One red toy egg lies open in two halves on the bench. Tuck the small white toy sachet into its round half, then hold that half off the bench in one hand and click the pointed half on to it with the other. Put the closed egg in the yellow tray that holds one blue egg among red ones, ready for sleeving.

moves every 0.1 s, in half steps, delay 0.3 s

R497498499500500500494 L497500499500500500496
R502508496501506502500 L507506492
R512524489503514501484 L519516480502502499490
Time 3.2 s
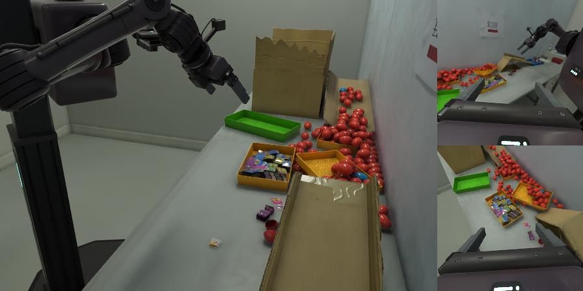C525 R504566463551573545568498426110e406543404 L450554578554519418417499445110e345577628

R521540481504522502500 L534530467
R527550475506530503485 L544540456501502502491
R530558471507534505500 L550546451501504502500
R532560471507536505490e502512499 L553548447503504501493
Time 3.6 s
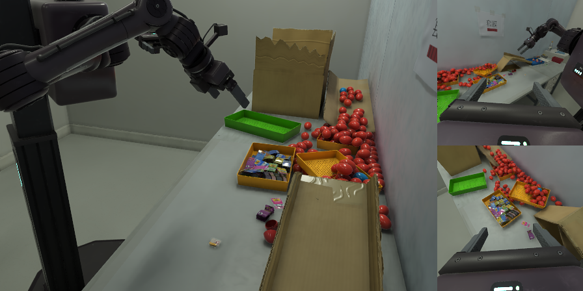C525 R508573460555573540558501418087e405544404 L456560573553519417416499446094e350579628

R532560471507536505500e512512498 L553548447503504501500
R530560471507536505493e514512497 L554548449503504501493
R529560470506536503500e517508497 L554548449
R527560471506536503494e521510497 L553548447502502499493
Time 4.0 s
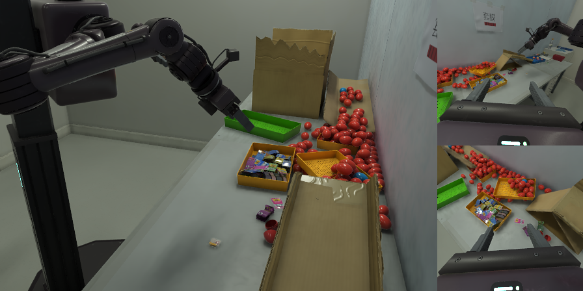C525 R515585455561574530537508407074e406546404 L467569563550520416414499448086e363584626

R524560470506536506500e526508492 L553548447503504501500
R523560471506536506493e531508494 L554548449503504501493
R520560470507536505500 L554548449
R515558470506536503494e531490494 L554550449503502501493
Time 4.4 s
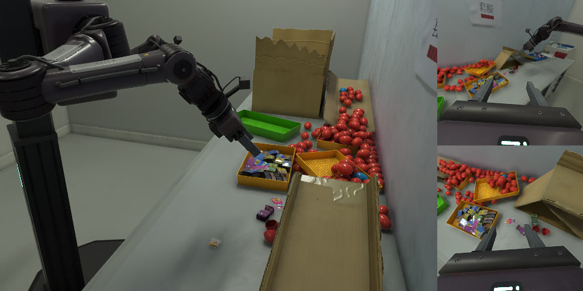C525 R522601447564575515506514401055e410548403 L481581550547522415413499451066e376588621

R511558471506536503500e534482492 L552548450503504501500
R507560468507536505496e534496495 L554548449502504499493
R504560468507536505500e529514498 L554548449502502499500
R501560469507536505497 L554548449503502501494
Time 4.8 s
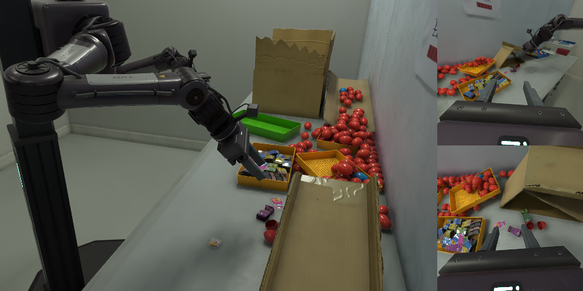C525 R526614441563577501478519404044e417547401 L494592539545524414411500454052e389590614

R499558470506534503500 L550544451503504501500
R499556470506534503500e531516501 L546540455503504501497
R498548476505528504500e529518502 L537534465
R498534485504520502500 L526526473
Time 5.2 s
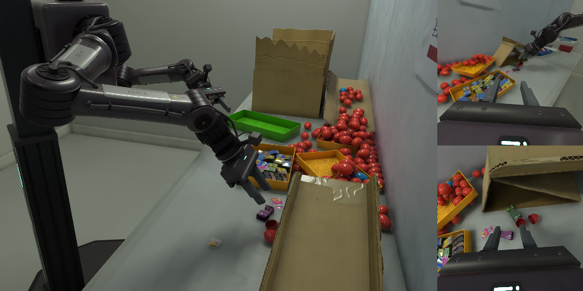C525 R527626434560580490456523413041e423549401 L505602528542525413410500456045e402589606

R495518491501512502500 L513512486500500500500
L502502496
R497498502500500500500
hold
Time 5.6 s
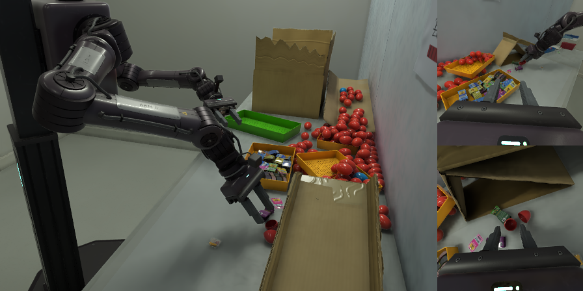C525 R528635430556581483441524423041e427552402 L512608522541526413410500457042e409587601

L497498499
hold
hold
R496496500 L496496500
R496494500
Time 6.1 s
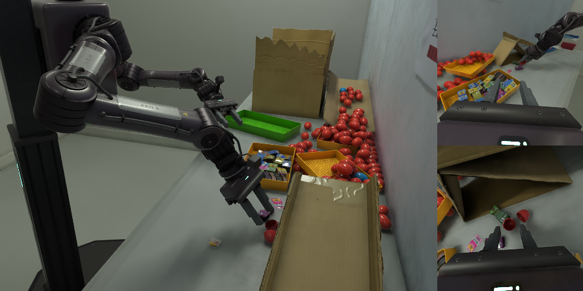C525 R527635430556581483441524423041e427552402 L512608522541526413410500457042e410587600

L496498500
hold
hold
R508510498
R517522497502500499500
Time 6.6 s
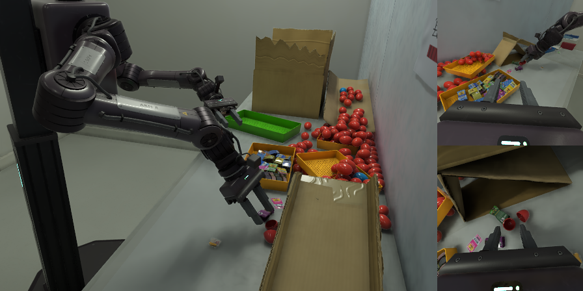C525 R527635430556581483441524423041e427552402 L511608522541526413410500457042e409587600

R517524497
R512518498e520508502
R508514498500500500500
R506512499
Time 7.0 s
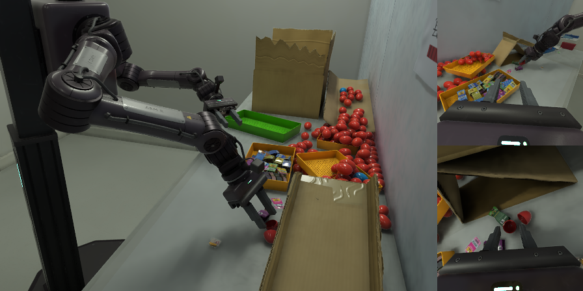C525 R530639430556581483441524423041e431552402 L511608522541526413410500457042e409587600

R504506500
hold
hold
R497498499500500500487
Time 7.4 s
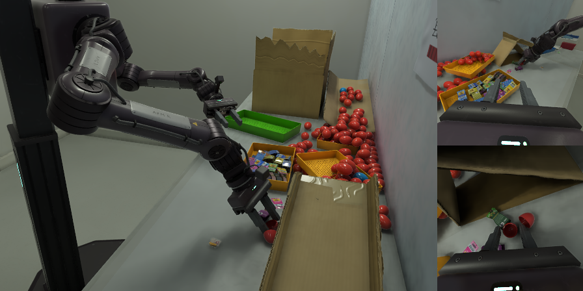C525 R532642429556582483441524423041e434553402 L511608522541526413410500457042e409587600

hold
hold
hold
hold
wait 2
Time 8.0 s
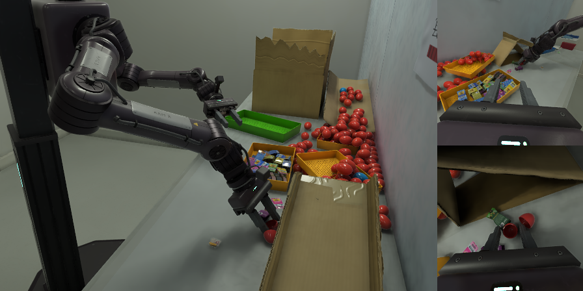C525 R532642429555582483441524423032e434553402 L511608522541526413410500457042e409587600

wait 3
R489472504
R478448510500498500500e471496498
R473432529499492503500e474498499
R475426549496484505500e493496499
R480442566493474508500e520492498
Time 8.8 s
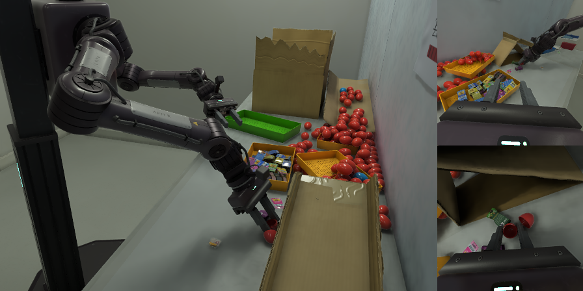C525 R530636430555582484442524422032e430552402 L512608522541526413410500457042e409587600

R489464578494468510500e543490499
R492474583494464510500e557486502
R493476585494464510500e563488506
R492474583493466511500e573486507
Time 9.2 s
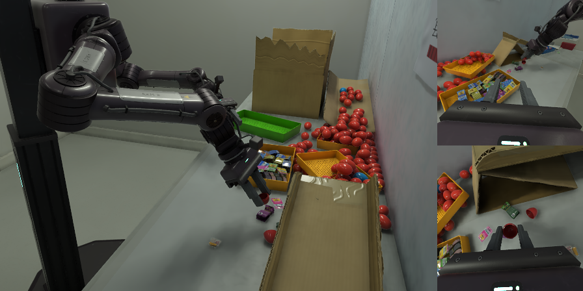C525 R526625441554584489453519414032e432551401 L511608522541526413410500457042e409587600

R490474584494466513500e580484512
R489476582495466512500
R492474583494464510500
R491474581494464510500
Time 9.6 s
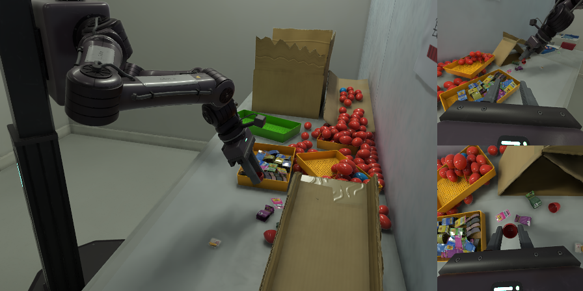C525 R524619462547588500479511403032e446548403 L511608522541526413410500457042e409587600

R491474581494466510500
R489474582494466510500
R489474582494464510500
R489474582493464511500
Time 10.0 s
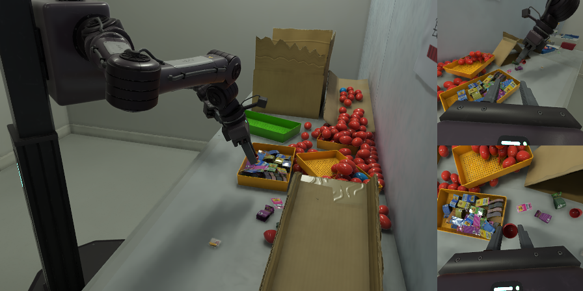C525 R523615478540591506502506400032e463541409 L511608522541526413410500457042e409587600

R489474582494466510500
R486478584494470510500
R481482584496474509500e561458571
R478488570499484505500
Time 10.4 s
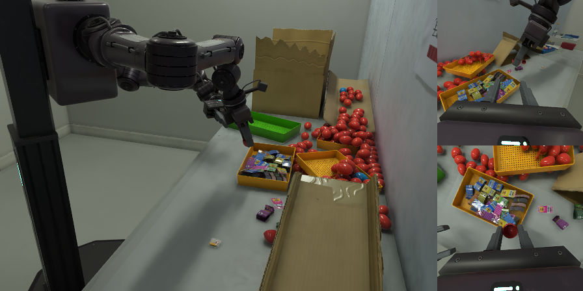C525 R521609498529595511532502405032e479534421 L511608522541526413410500457042e409587600

R479494549
R486500524
R494498506
hold
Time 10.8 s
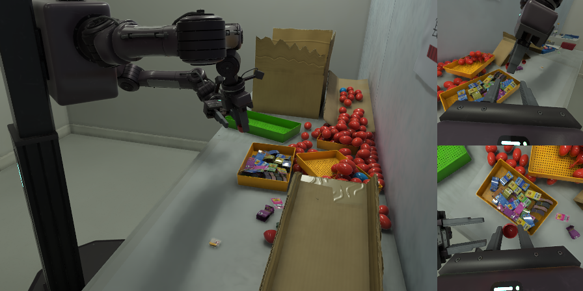C525 R517606512523596512543501410032e489527433 L511608522541526413410500457042e409587600

hold
L504496486503500501500
L509494472
L509496467
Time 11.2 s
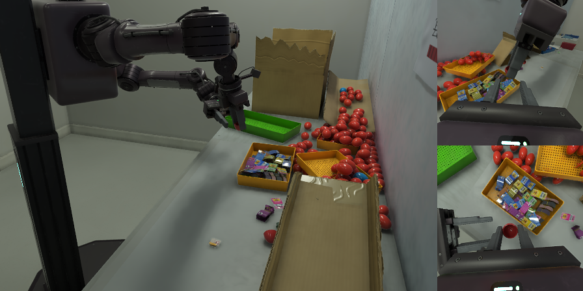C525 R516607514523596513543502410032e489527434 L511608522541526413410500457042e409587600

L507500473503500501500
L507500480
L505500485e513498479
L501500490e509500483
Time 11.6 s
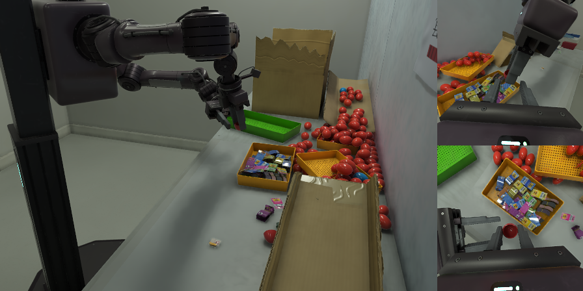C525 R516607514523596513543502410032e490527434 L514608516541527413410500457042e413586597

hold
hold
L496496500499500498460
L496498500499500498460
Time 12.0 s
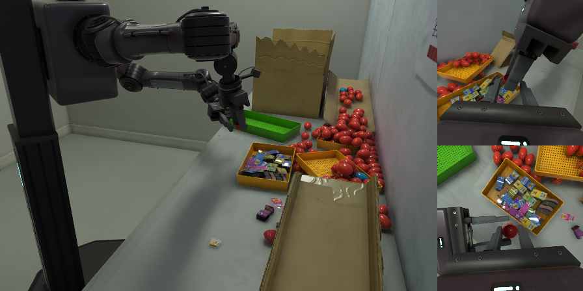C525 R516607514523596513543502410032e490527434 L515608513541528413410500457042e414586594

L498498501500500500460
L498498501
R498498501
L496498500500500500467
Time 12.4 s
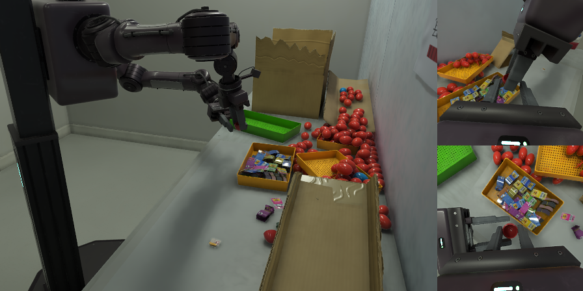C525 R516607514523596513543502410032e490527434 L515608514541528413410500457040e414586594

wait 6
R498498501499500498510
hold
hold
hold
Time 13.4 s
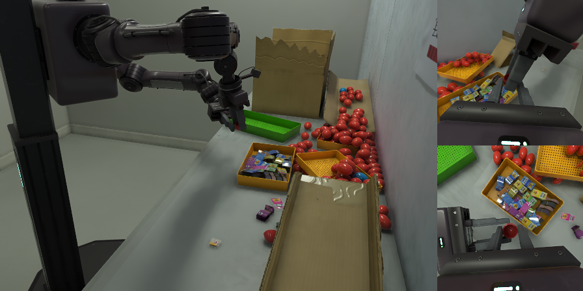C525 R516607514523596513543502410032e490527434 L515608514541528413410500457031e414586594

hold
hold
hold
L498498501
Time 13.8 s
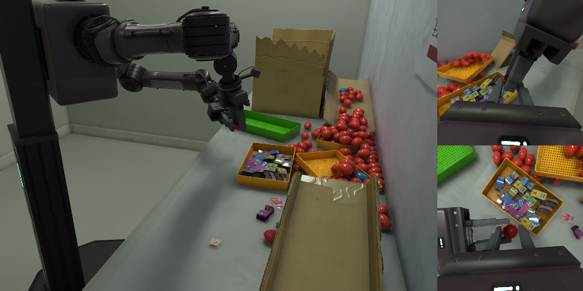C525 R516607514524596513543501410042e490527434 L515608513541528413410500457031e414586594

R495486499
R488464495
R492456477
R502464451
R508482424500504500500
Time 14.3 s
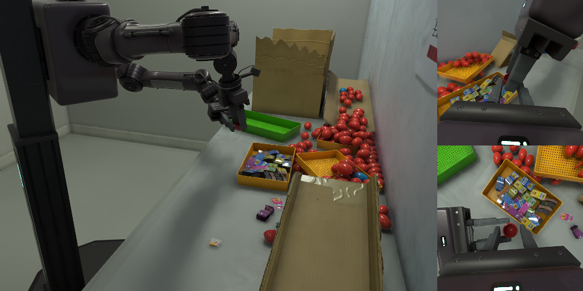C525 R515603513524596513543501410042e489526433 L515608514541528413410500457031e414586594

R502506407500512496500
R494518421500516496500
R491514452500512496500
R493508472498508497500
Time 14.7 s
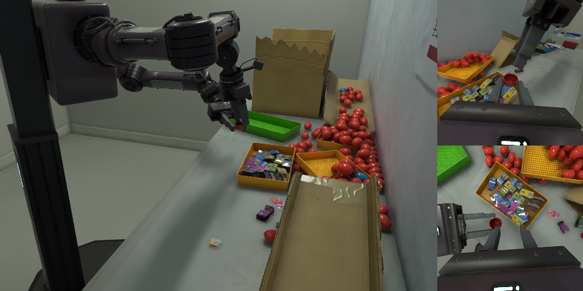C525 R517600498526596512539501408042e479532420 L515608513541528413410500457031e414586594

R492506477498506497500
R492506477499506498500e480504486 Le505498497
R491506475499508498500e480500486
R490508474499508498500
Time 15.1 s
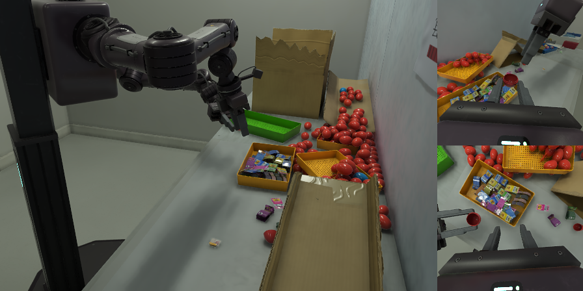C525 R516602490529595510533500405042e472537415 L515608514541528413410500457031e414586595

R492506477500506496500
R490510467500510496500
R482522436499518494500e437500467
R474530414500526491497e406486459 L498500501499500498500e503496498
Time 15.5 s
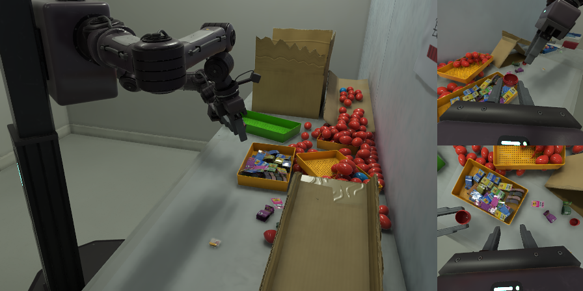C525 R514604483532595507527499404042e467537411 L515608513541528413410500457031e414586594

R471532401500528488500e393472462 Le505500497
R473532400499528489500 L498498501497500499500
R475530404499528489500
R474532406500528491500 L499500503
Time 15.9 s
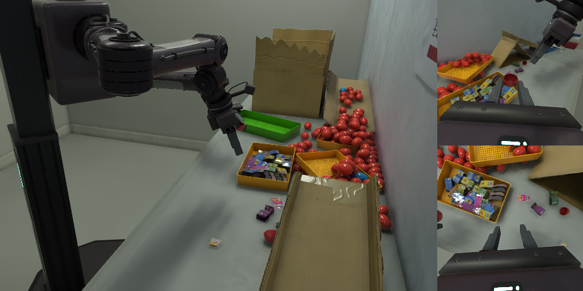C525 R510611467537593502510497401042e448535403 L515608513541527413409500458031e414586594

R471534404500526491500e398490498 L498500501499500498500
R472532403499526489500e402498505
R472532403500528488500e419482512
R471534404500528488500e451454514 L498498501
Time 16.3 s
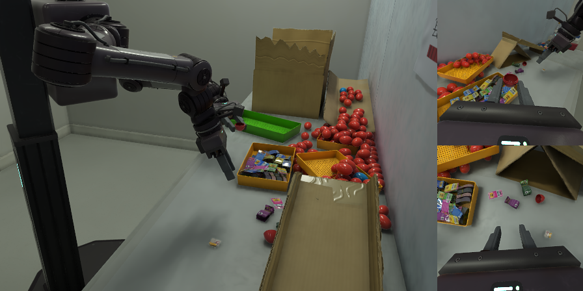C525 R505619443544589491487497401039e425531400 L516608514541526413409500458031e414586594

R471532404499528489500e485438513
R473534412500526491497e508444509
R470544432500524491500e527462503
R469548462498518492500e542478497
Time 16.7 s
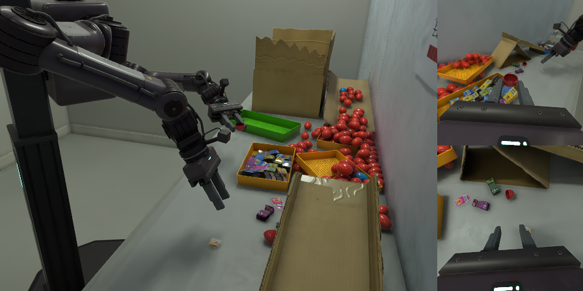C525 R499627421548586481466498406039e412522403 L516608514541526413409500458031e414586594

R476538498e554488494
R485524518501502497500e551496496
R493512516
hold
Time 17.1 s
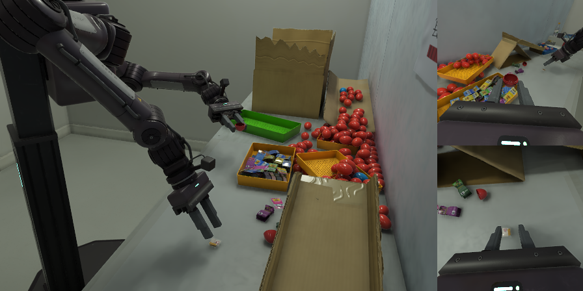C525 R494635414549584475456499410036e420516403 L516608514541526413409500458031e414586594

R497498502500500500500
hold
hold
hold
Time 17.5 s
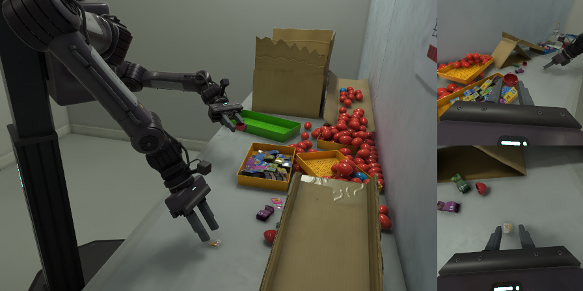C525 R493637416549584476456500410036e423516403 L516608514541526413409500458031e414586594

hold
hold
R498498501
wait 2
R510512501500504500500 L497498502
R519526501500506500500
R513528499500504500500
R504522500
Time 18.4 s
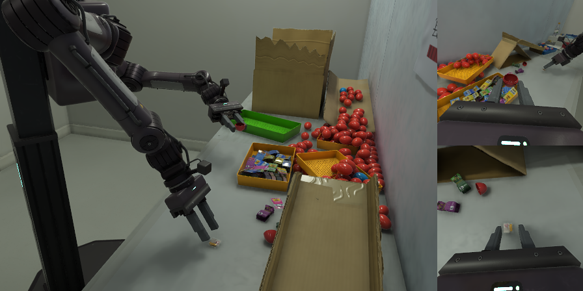C525 R494637416549584475455500410036e425517402 L516608514541526413409500458031e414586594

R498512501
hold
R496498500500500500471
hold
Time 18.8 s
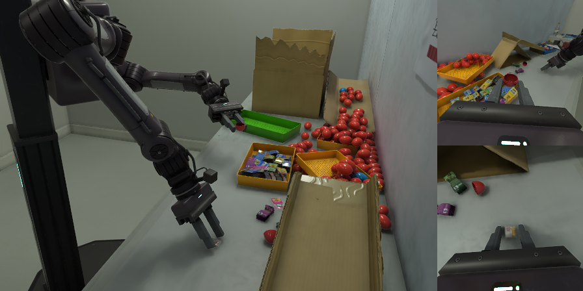C525 R497643416548584474453500412036e430521402 L516609514541526413409500458031e414586594

hold
hold
hold
hold
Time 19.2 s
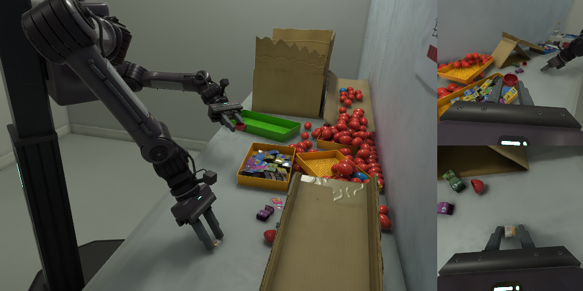C525 R496643416548584475453500412024e430521402 L516609514541526413409500458031e414586594

hold
hold
hold
R498500501500500500497
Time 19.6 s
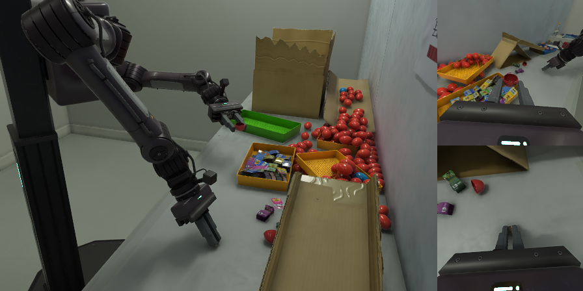C525 R496643416548584474453500412007e430521402 L516608514541526413409500458031e414586594

hold
hold
hold
hold
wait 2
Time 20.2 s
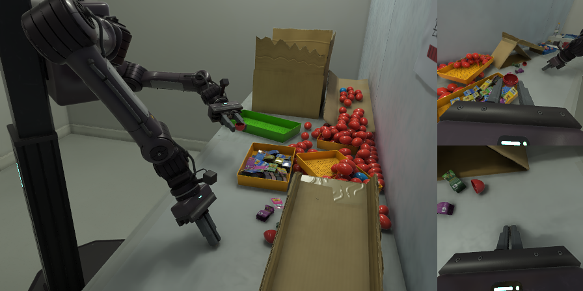C525 R497643416548584474453500412005e430521402 L516608514541526413409500458031e414586594

R497474499500502500509
R500450504500500500500e459478505
R505436529500492500500e460478507
R514434557501486497500e476482507
R519444577499482498500e499492503
R524458590500478500500e519508496
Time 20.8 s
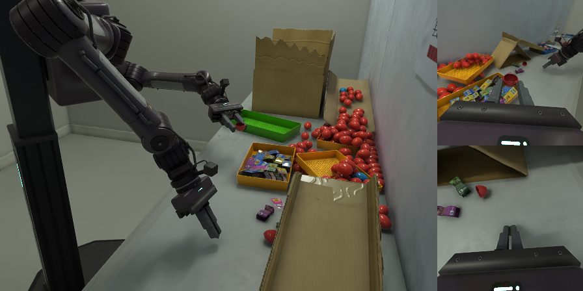C525 R497634419548584476455500411007e424517403 L516608514541526413409500458031e414586594

R527464595500476500500e533516493
R526464598500476500500e544520493
R523462597500476500500e554526494
R523462597500476500500e563530497
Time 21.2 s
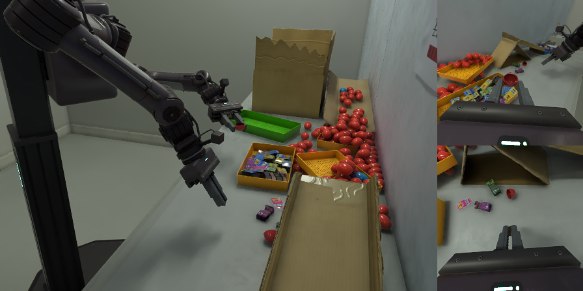C525 R502624438552584483470500405007e426517402 L516608514541526413409500458031e414586594

R523462597500476500500e579536501
R523464597500476500500e586546506
R525464596500476500500e591550515
R525462596500476500500
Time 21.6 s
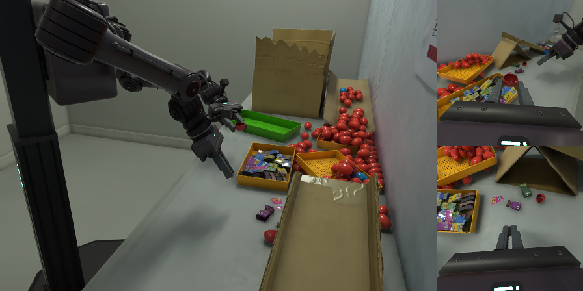C525 R508616459554584493488500401007e439524402 L516608514541526413409500458031e414586594

R522462596500478500500
R521462597500478500500
R523464597500476500500
R523464597500476500500
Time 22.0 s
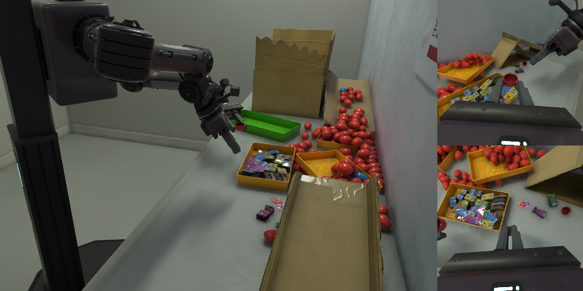C525 R514607484554584505508500400007e460533408 L516609514541526413409500457031e414586594

R517466594500478500500 L497498499
R509472589499480498500
R498490570499488498500
R488508548e542500545
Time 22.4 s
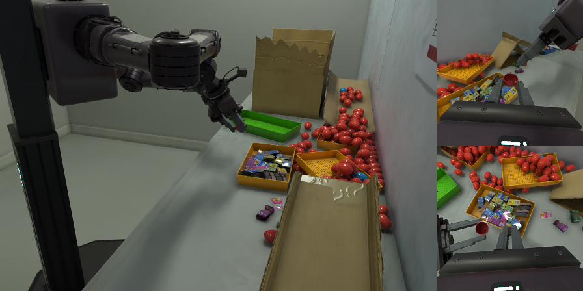C525 R518600505553584514525500403007e479538421 L516609514541526413409500457031e414586594

R489518525e523494524
R495516507502500499510
R496510500500500500508
R497498499500500500500
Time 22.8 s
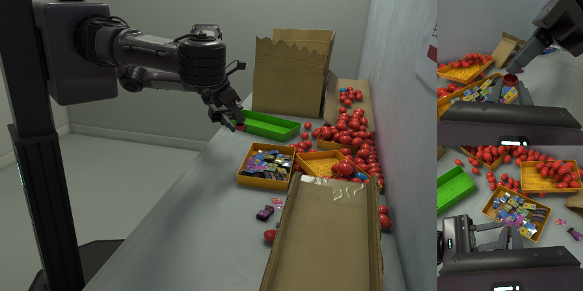C525 R517602514552584516528500404007e488538431 L516609514541526413409500458031e414586594

R497492502
R497492502
hold
hold
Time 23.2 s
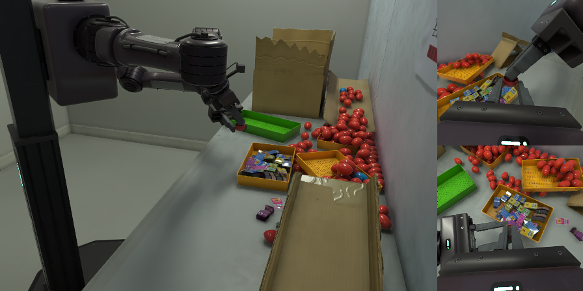C525 R517602513552584516528500404015e488539431 L516609514541526413409500458031e414586594

R497498499
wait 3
R497478495500502500500e501486497
R496462489503506501503e493466492 Le505496497
R496472472507516501500e481474479
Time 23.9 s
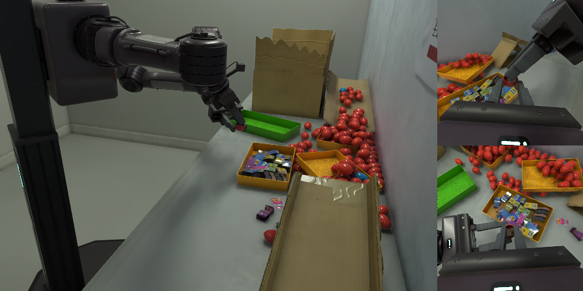C525 R517602513552584516529500404015e488539431 L516609514541526413409500458031e414586594

R497496454512526500504e469496462
R499512441513532499500
R499514438513534499500
R499514441514536501500
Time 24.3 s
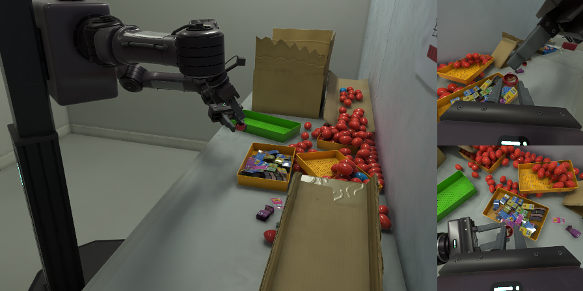C525 R517598507554583514517505402019e484534425 L516608514541526413409500458031e414586594

R500512443513536499504
R497514442513534499500
R496514440513534499500
R498514439515534498500
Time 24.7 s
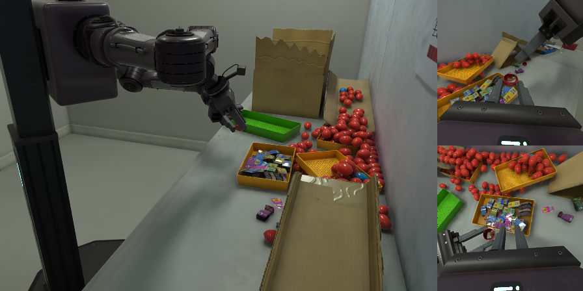C525 R518601494557582508490516402023e474536416 L516609514541526413409500458031e414586594

R499514441514534501504
R499512441514534501500
R499514441513534499500
R498514439513536499500e447508480
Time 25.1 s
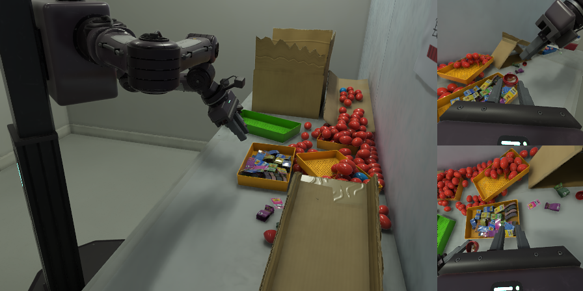C525 R518605480558582502466527410027e461537408 L516608514541526413409500458031e414586594

R499514441513534499503
R499512441515534498500
R496514440513534499500
R496514440513534499500
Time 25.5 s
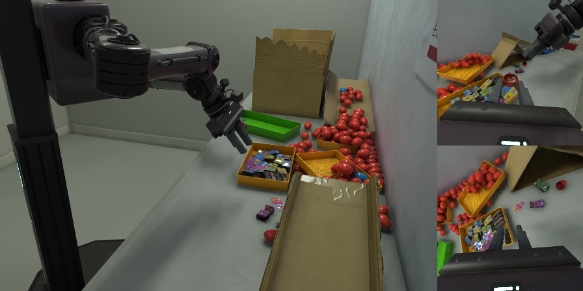C525 R518608469557582496446535423030e448538403 L516609514541526413409500458031e414586594

R499514441513534499504
R499514441514534501500e464506497
R497514442516534500500e461510497
R497514442515536498500e468508500
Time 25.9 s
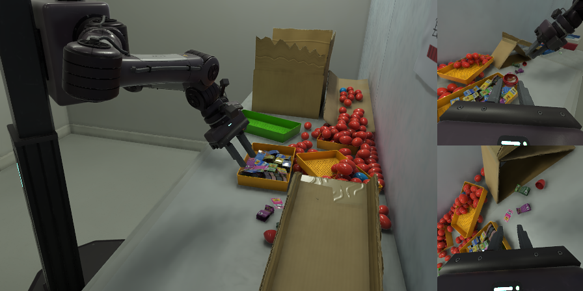C525 R519612454556582490427543447034e437538401 L516609514541526413409500458031e414586594

R494514441513534499503
R497512442513534499500
R496514440513534499500
R499518441513534499500
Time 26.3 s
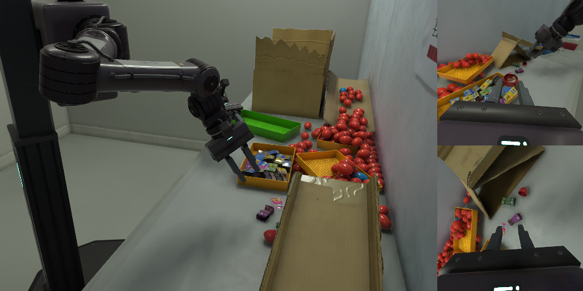C525 R519615442553584485417547470037e429539400 L516608514541526413409500458031e414586594

R502526439514534501503e494512501
R512542445512528500500e506516499
R523558452509522500500e525514500
R525558467504512500500
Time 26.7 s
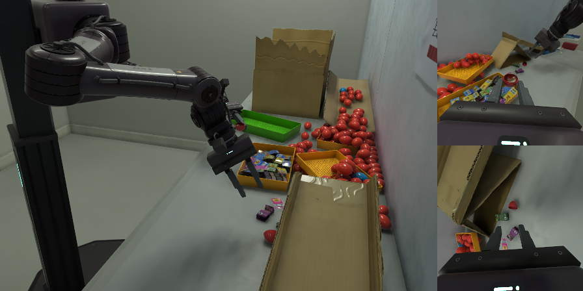C525 R519619429548586481413548498040e425541400 L516609514541526413409500458031e414586594

R521544484
R510524494
hold
hold
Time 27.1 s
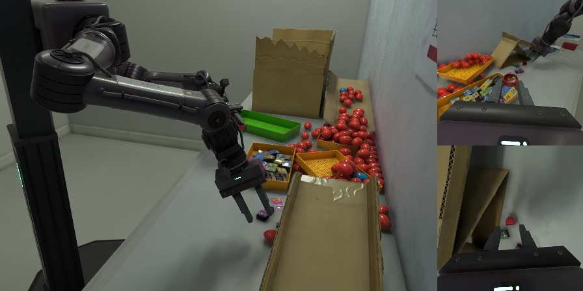C525 R525632420545587480413548513040e431542400 L516609514541526413409500457031e414586594

hold
R505510497
R512524493
R512526493
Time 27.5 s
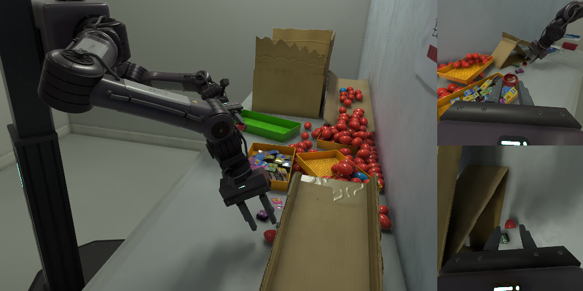C525 R525633420545587480413548512040e431542400 L516608514541526413409500458031e414586594

R509520495
R505516497e515508503
R505514497
hold
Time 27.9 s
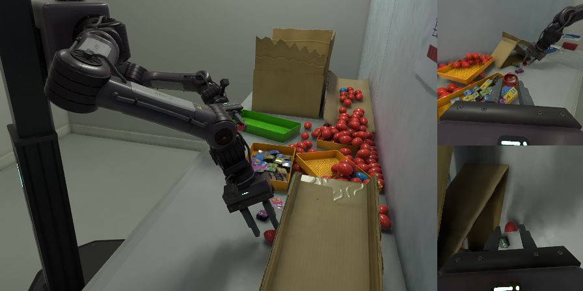C525 R528639418545587480413548512040e436542401 L516609514541526413409500458031e414586594

hold
hold
R497498499499500498460
hold
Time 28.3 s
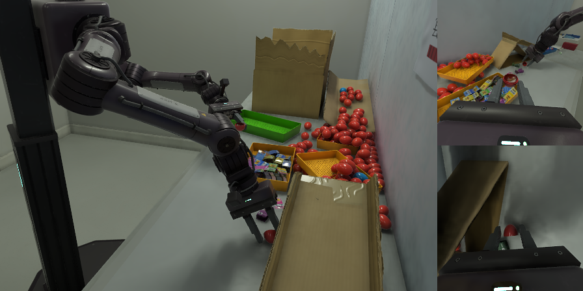C525 R529641418545587480413548512040e437543401 L516609514541526413409500458031e414586594

hold
hold
hold
hold
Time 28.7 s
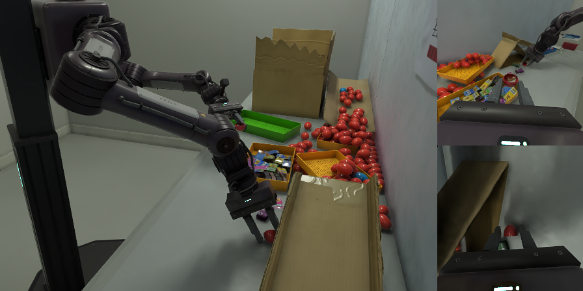C525 R529641418546587480413549512040e437543401 L516609514541526413409500458031e414586594

hold
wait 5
R490474506
R484448512
R481434523501494493500
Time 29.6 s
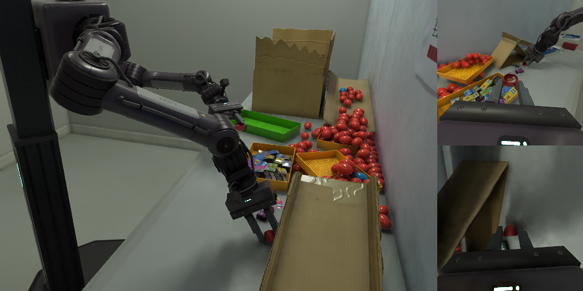C525 R529640418546587480413549512031e437543401 L516609514541526413409500458031e414586594

R485432534501484486500e442498499
R492448539498478480500e443502500 L496498500498500501500
R501468543498476476500e454496501 L497498499498502504500
R504480544499474473500e466480501 L497498499497502506500
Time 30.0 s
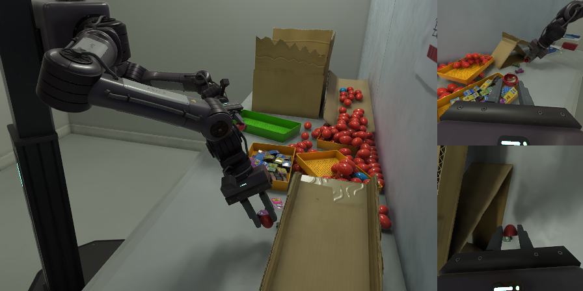C525 R526628422551584483416553508031e427542400 L516609514541526413409500458031e414586594

R504482544499472473500e479468500 L498498501495502507500
R504480544499472473500e495464499 L497500502495502507500
R502480545499474473500e506466499 L496498500495504507500
R501482543499474473500e512472498 L496498500493504508500
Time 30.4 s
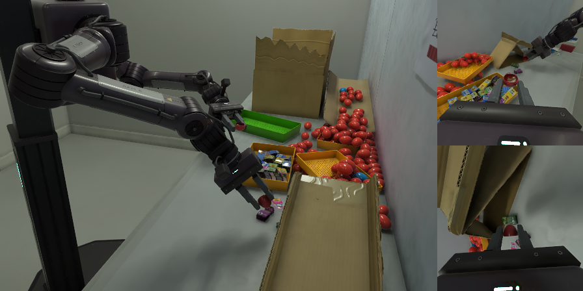C525 R527623432568573493427568491031e419538400 L516608514539525411409495459031e415585593

R501482543500474472500e522480499 L496498500492504509500
R501480543500474472500e518496499 L496496500492504509500
R501480543499474473500 L496498500493504511500
R502478545499474473500 L495498499493504511500
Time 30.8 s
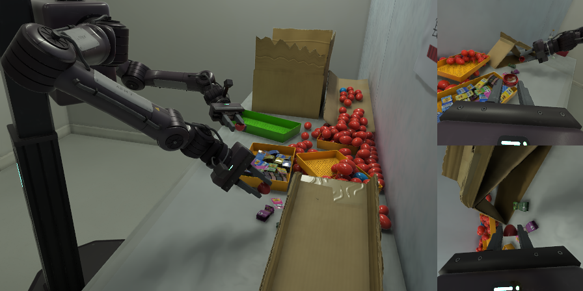C525 R527619441581558508445580478031e421532400 L515608514535523409408487462031e418583592

R501480546500474475500 L495496499494504510500
R500480544500474475500 L496498500494502510500
R498480545499474473500 L496498500492504509500
R497480543499474473500 L496498500492504509500
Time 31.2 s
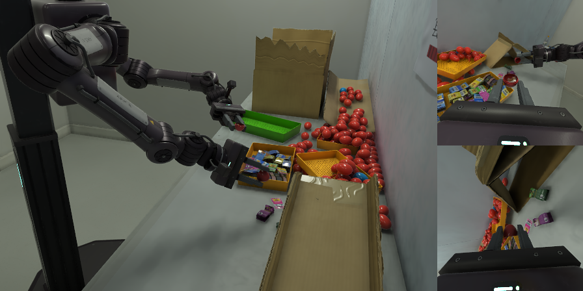C525 R528615452588539527470590468031e424534400 L515608514530520407409477466031e420581591

R497480543497474474500 L497496499493504511500
R497480543497474474500e573496502 L496498500493504511500
R498480545500474475500e614480511 L495498499493504511500
R496484546500474475500e617490519 L496498500494504510500
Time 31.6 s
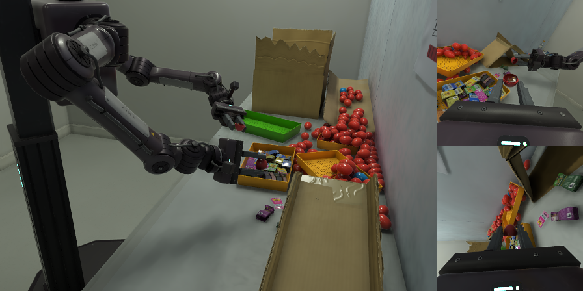C525 R528611462587522544495593462031e429537400 L515608513526516405410467470031e423578589

R495482547499474473500e596504523 L496496500493504508500e517476490
R494480545499474473500e581510525 L496496500493504508500
R493480543500474475500e570514527 L494496501493504508500e516478488
R493480543500474475500e564516528 L495496499493502508500
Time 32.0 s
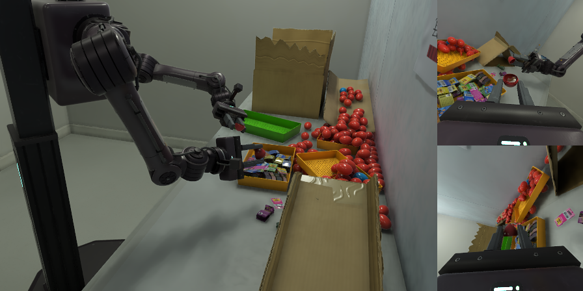C525 R527608470581509559517591463031e451535404 L515608513522514403412460474031e427574587

R493482543499474473500e561520530 L496498500495502507500
R494482545499474473500e554520529 L496496500496502505500e508486493
R493482543500474475500 L494496501498502504500e504494500
R490482543500474475500 L494496501498502504500e503494498
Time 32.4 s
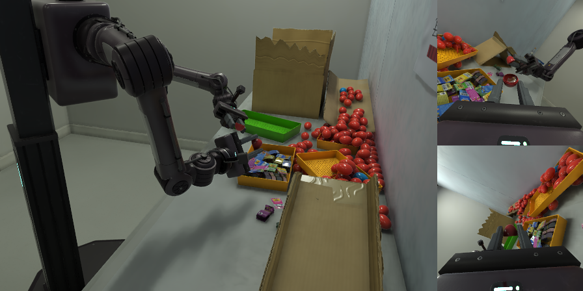C525 R526604480568494574542585468031e464538410 L515608513519510402414453478031e429570584

R490482543497474474500
R492482542497474474500e526518525 L495498499498500501500
R492484542500474475500e522522522
R489486541500474475500
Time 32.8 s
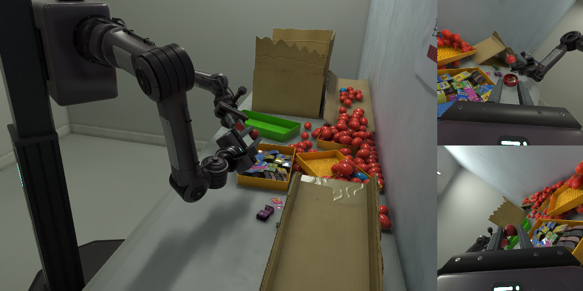C525 R524600490547483587565573479031e472542415 L515608513518509402415451480031e430569585

R489484541497474474500 L494496501
R491484544497474474500
R488488548498476476500e519524521
R485498555498480480500e512528516
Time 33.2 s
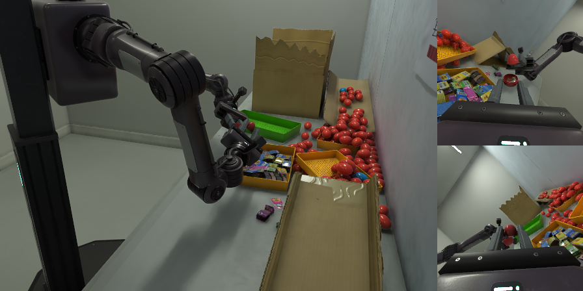C525 R523598498527477593579561492031e476546419 L514608513518508402416450480031e429570585

R483506556499486487500e508526514
R484512548e508524514
R486514536499498498500e507520512
R491508517
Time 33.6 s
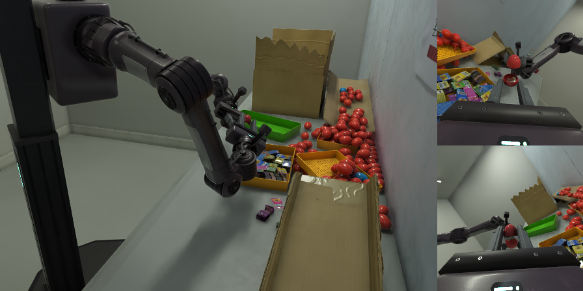C525 R520597510509475596588548504031e479550422 L514608513518508402416450480031e429570585

R496502505
hold
hold
hold
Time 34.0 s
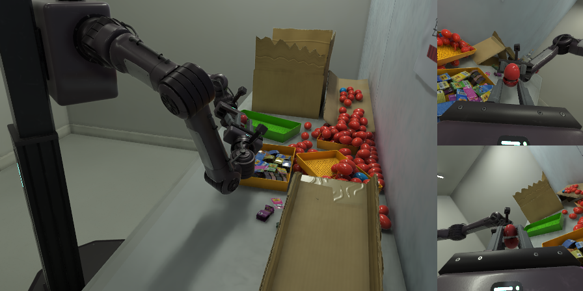C525 R519600514508475597588548505031e480553423 L514608513518508402416450480031e429570585

hold
hold
L493496499
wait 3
R495498503496496498500
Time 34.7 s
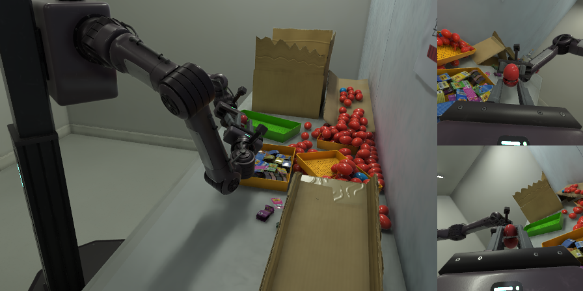C525 R519600514508475597588548505031e480553423 L514608513518508402416450480031e429570585

R491500505493494495500 L496496500
Le502496503
R496500500 L497494502
R496502500499500498500
hold
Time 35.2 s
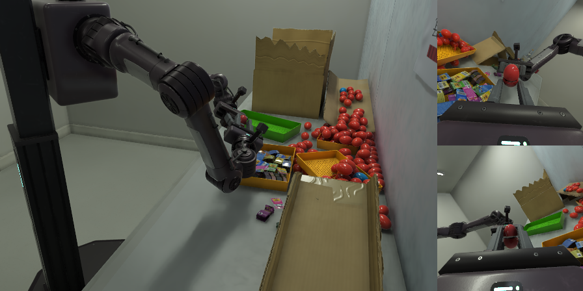C525 R518600515505478597589546506031e479551423 L514608513518508402416450480031e429570586

R496500500 L497494499
R495502499 L497492499
R493504499 L498490501
R491506500 L499488503
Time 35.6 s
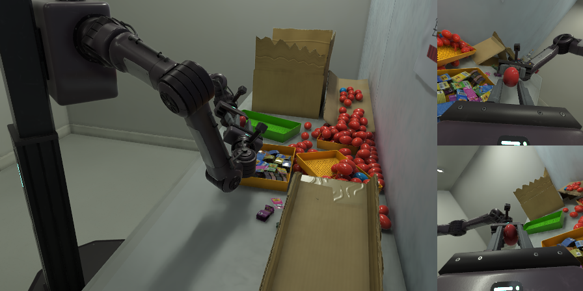C525 R518601515505478597589545505031e479551423 L514607514518509402416450480031e429570587

R490510499 L501486502
R490512499 L501484502
R487514498 L504484502
L504482502
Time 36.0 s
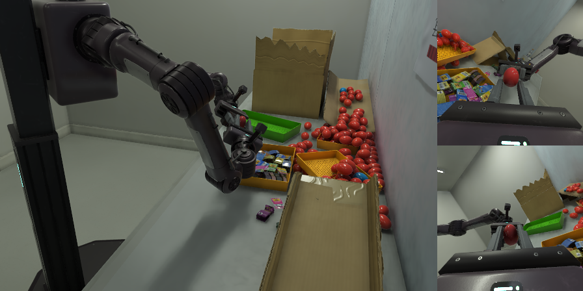C525 R518601515506477597589545505031e480552423 L514607514517510402416450480031e429569587

L505480501
R487514498
hold
hold
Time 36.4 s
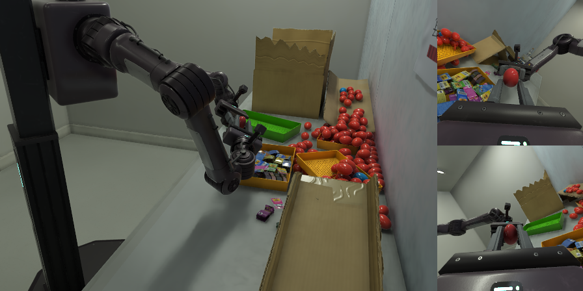C525 R518601515506476597589545505031e480553424 L515607514517510402416450480031e430568586

R490508499 L501486502
R492506498 L500490500
R495502499 L497492499
R496500500 L496496500
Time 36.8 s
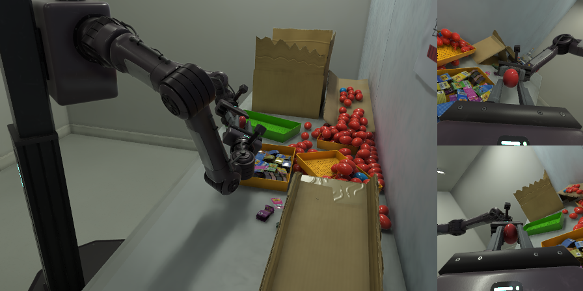C525 R518601515506477597589545505031e480553424 L515607514517510402416450480031e429569587

R497496502 L493500499
R498494501 L493504499
hold
hold
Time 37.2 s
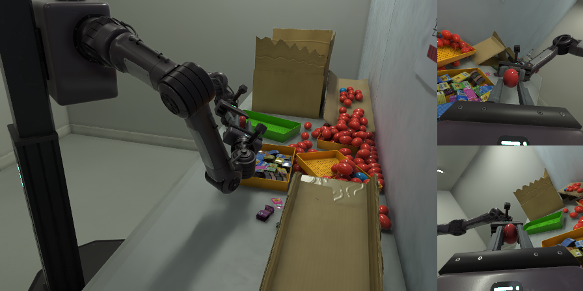C525 R518601515505478598589545505031e479552423 L515607514518508402416450480031e429570587

L496498500500500500500
R499492503
hold
hold
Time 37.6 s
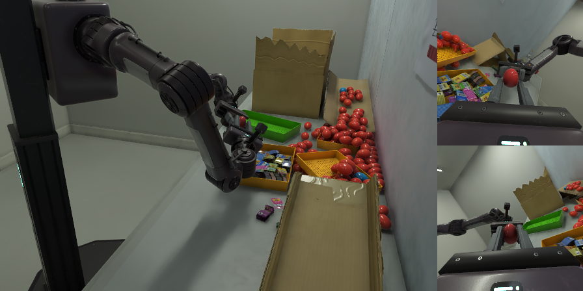C525 R518601515505479598589545505031e479551423 L515607514518507402415450481031e429570587

hold
L493500499500500500513
hold
hold
hold
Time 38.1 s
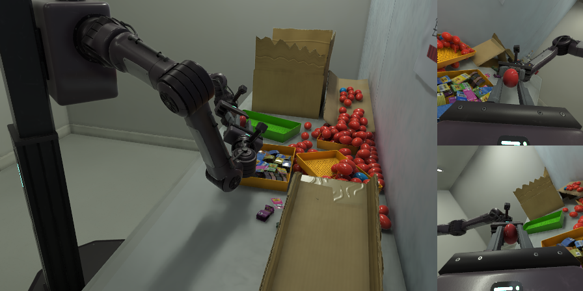C525 R518601515505479598589545505031e479551423 L515606514518507402415450481031e429570587

hold
hold
hold
hold
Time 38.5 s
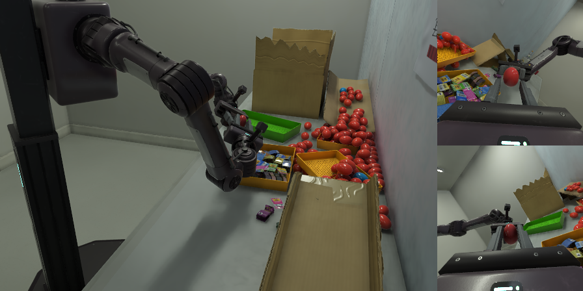C525 R518600515505478597589545505031e479551423 L515607514518507402415450481044e429570587

L494498506
L489502520503502501500
R499498494 L484502537
R506498478497502502500 L484498548
R516498468490508503500 L487494549
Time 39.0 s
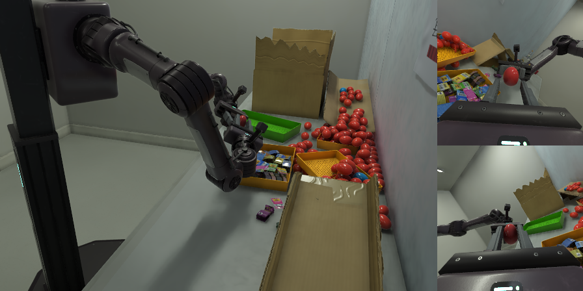C525 R518600515505478598589545505031e479551423 L514607515518508402415450481044e428570588

R530500476482514505500 L491492540
R541502488477520508500 L490492527
R548506496474522510500 L494494513
R547506498471522510500
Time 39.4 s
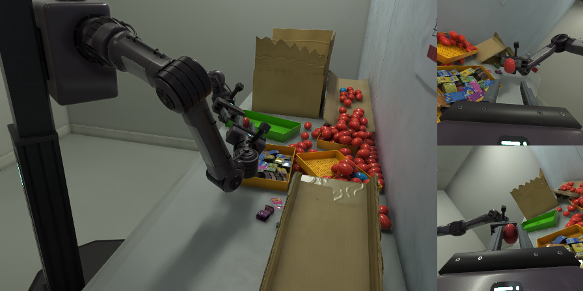C525 R522601510511486598588548497031e477547419 L512607525517509402415450481044e426570594

R546506497471522510500 L496498500
R545506495471522510500 L496498500
R545506495474522510500
R546506497474522510500
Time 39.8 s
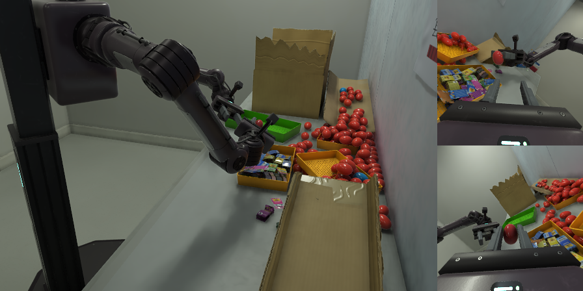C525 R533602509528507596582551473031e471539414 L512606527517508402415450481044e426569595

R545506495471522510500
R545506495471522510500
R544506493472522511500
R544506493472522511500
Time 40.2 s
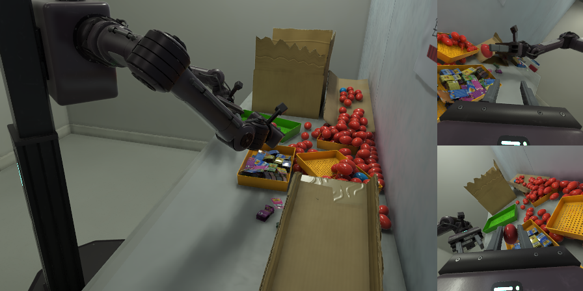C525 R546604508543531585570547447031e467535411 L512607527517508402416450481044e426569595

R544504493473522509500
R543504491473522509500
R543504491471522510500
R543504491472522511500
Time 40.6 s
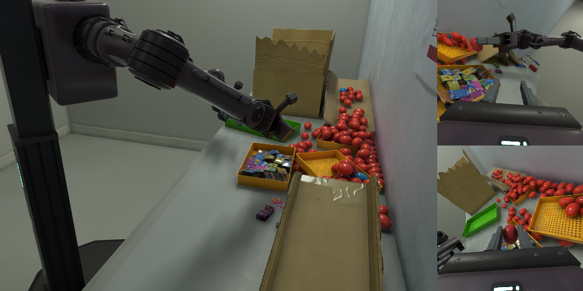C525 R556606507553551568556539427031e469535412 L512606527517508402415450481044e426569595

R542504492472522511500
R542504490473522509500
R542506490473522509500
R540508489472522511500
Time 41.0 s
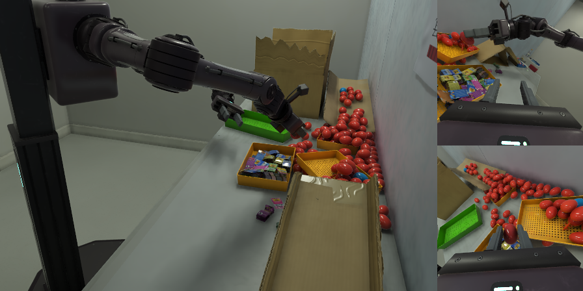C525 R566607505558567546540526412031e476539417 L512607527517508402415450481044e426569595

R539512492472522511500
R536526491473522509500e555514572
R528552493478518506500e545516567
R519572494486512503500e530518549
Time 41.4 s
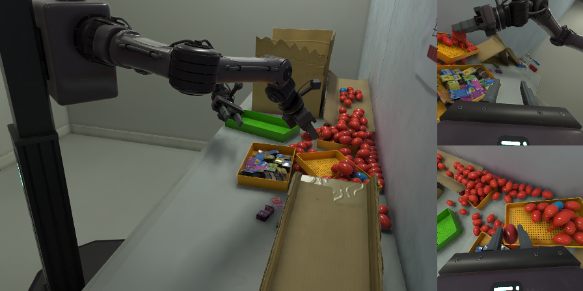C525 R576610503558579521523509403031e486543429 L512607527517508402416450481044e426569596

R507572496e517522534
R499556498498500501500e507520517
R495540499
R496524500500500500513
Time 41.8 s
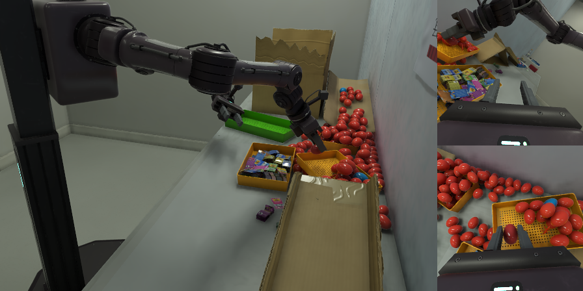C525 R580623502557581510516500401031e493546439 L512607527517508402416450481044e426569596

hold
R496500500
hold
hold
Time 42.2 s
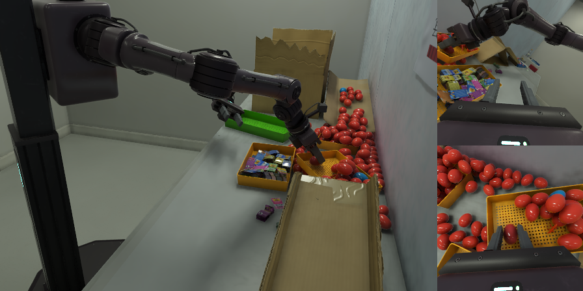C525 R580630502557582510516500401031e493548440 L512607527517508402416450481044e426570596

hold
hold
hold
R487480498
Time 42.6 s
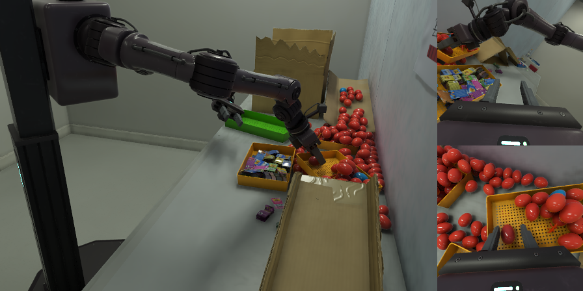C525 R580630502557582510516500401044e493548440 L512607527517508402415450481044e426570596

R477458497
R473436497
R476424498498502501500
R483420498
R488422500500500500500
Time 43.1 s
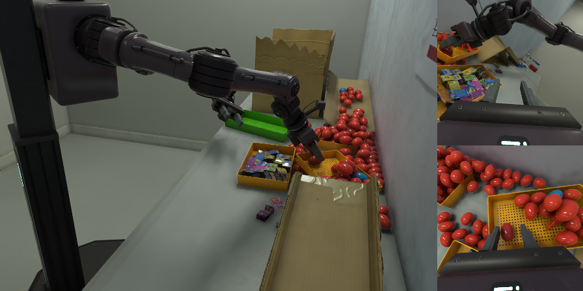C525 R577624501557582510516500401044e491545436 L512607527517508402415450481044e426570596

R491438500
R491456500
R493476499
hold
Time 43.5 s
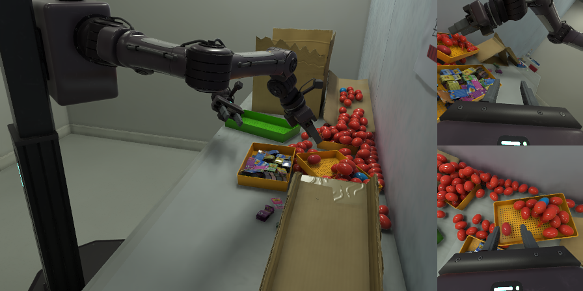C525 R574606501557582509516500401044e490542434 L512607527517508402415450481044e426570596

R498498501
hold
hold
hold
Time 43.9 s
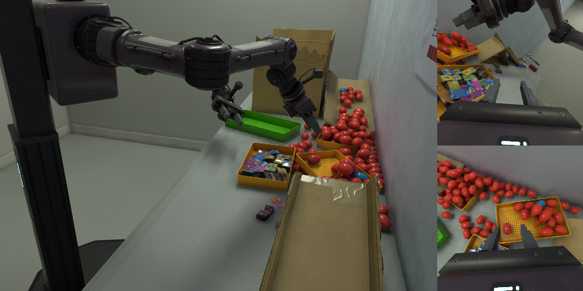C525 R573604501557582509516500401044e490541433 L512607527517508402415450481044e426570596

hold
hold
hold
hold
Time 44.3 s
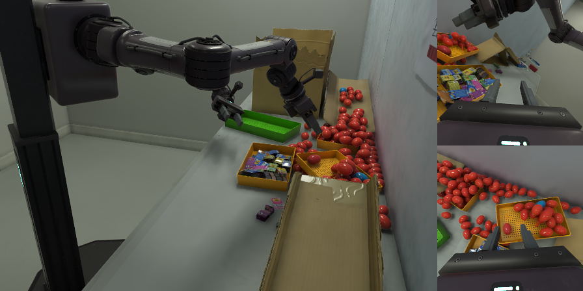C525 R573604501557582509516500401044e490541434 L512606527517508402415450481044e426570596

hold
hold
hold
hold
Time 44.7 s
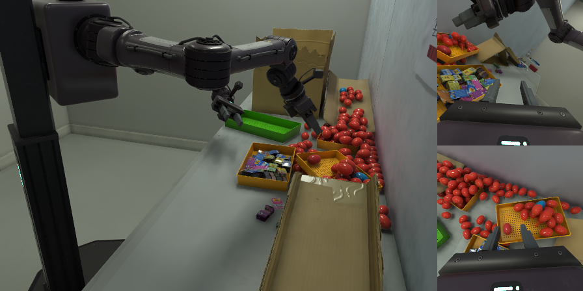C525 R573604501557582509516500401044e490541434 L512607527517508402415450481044e426570596

done
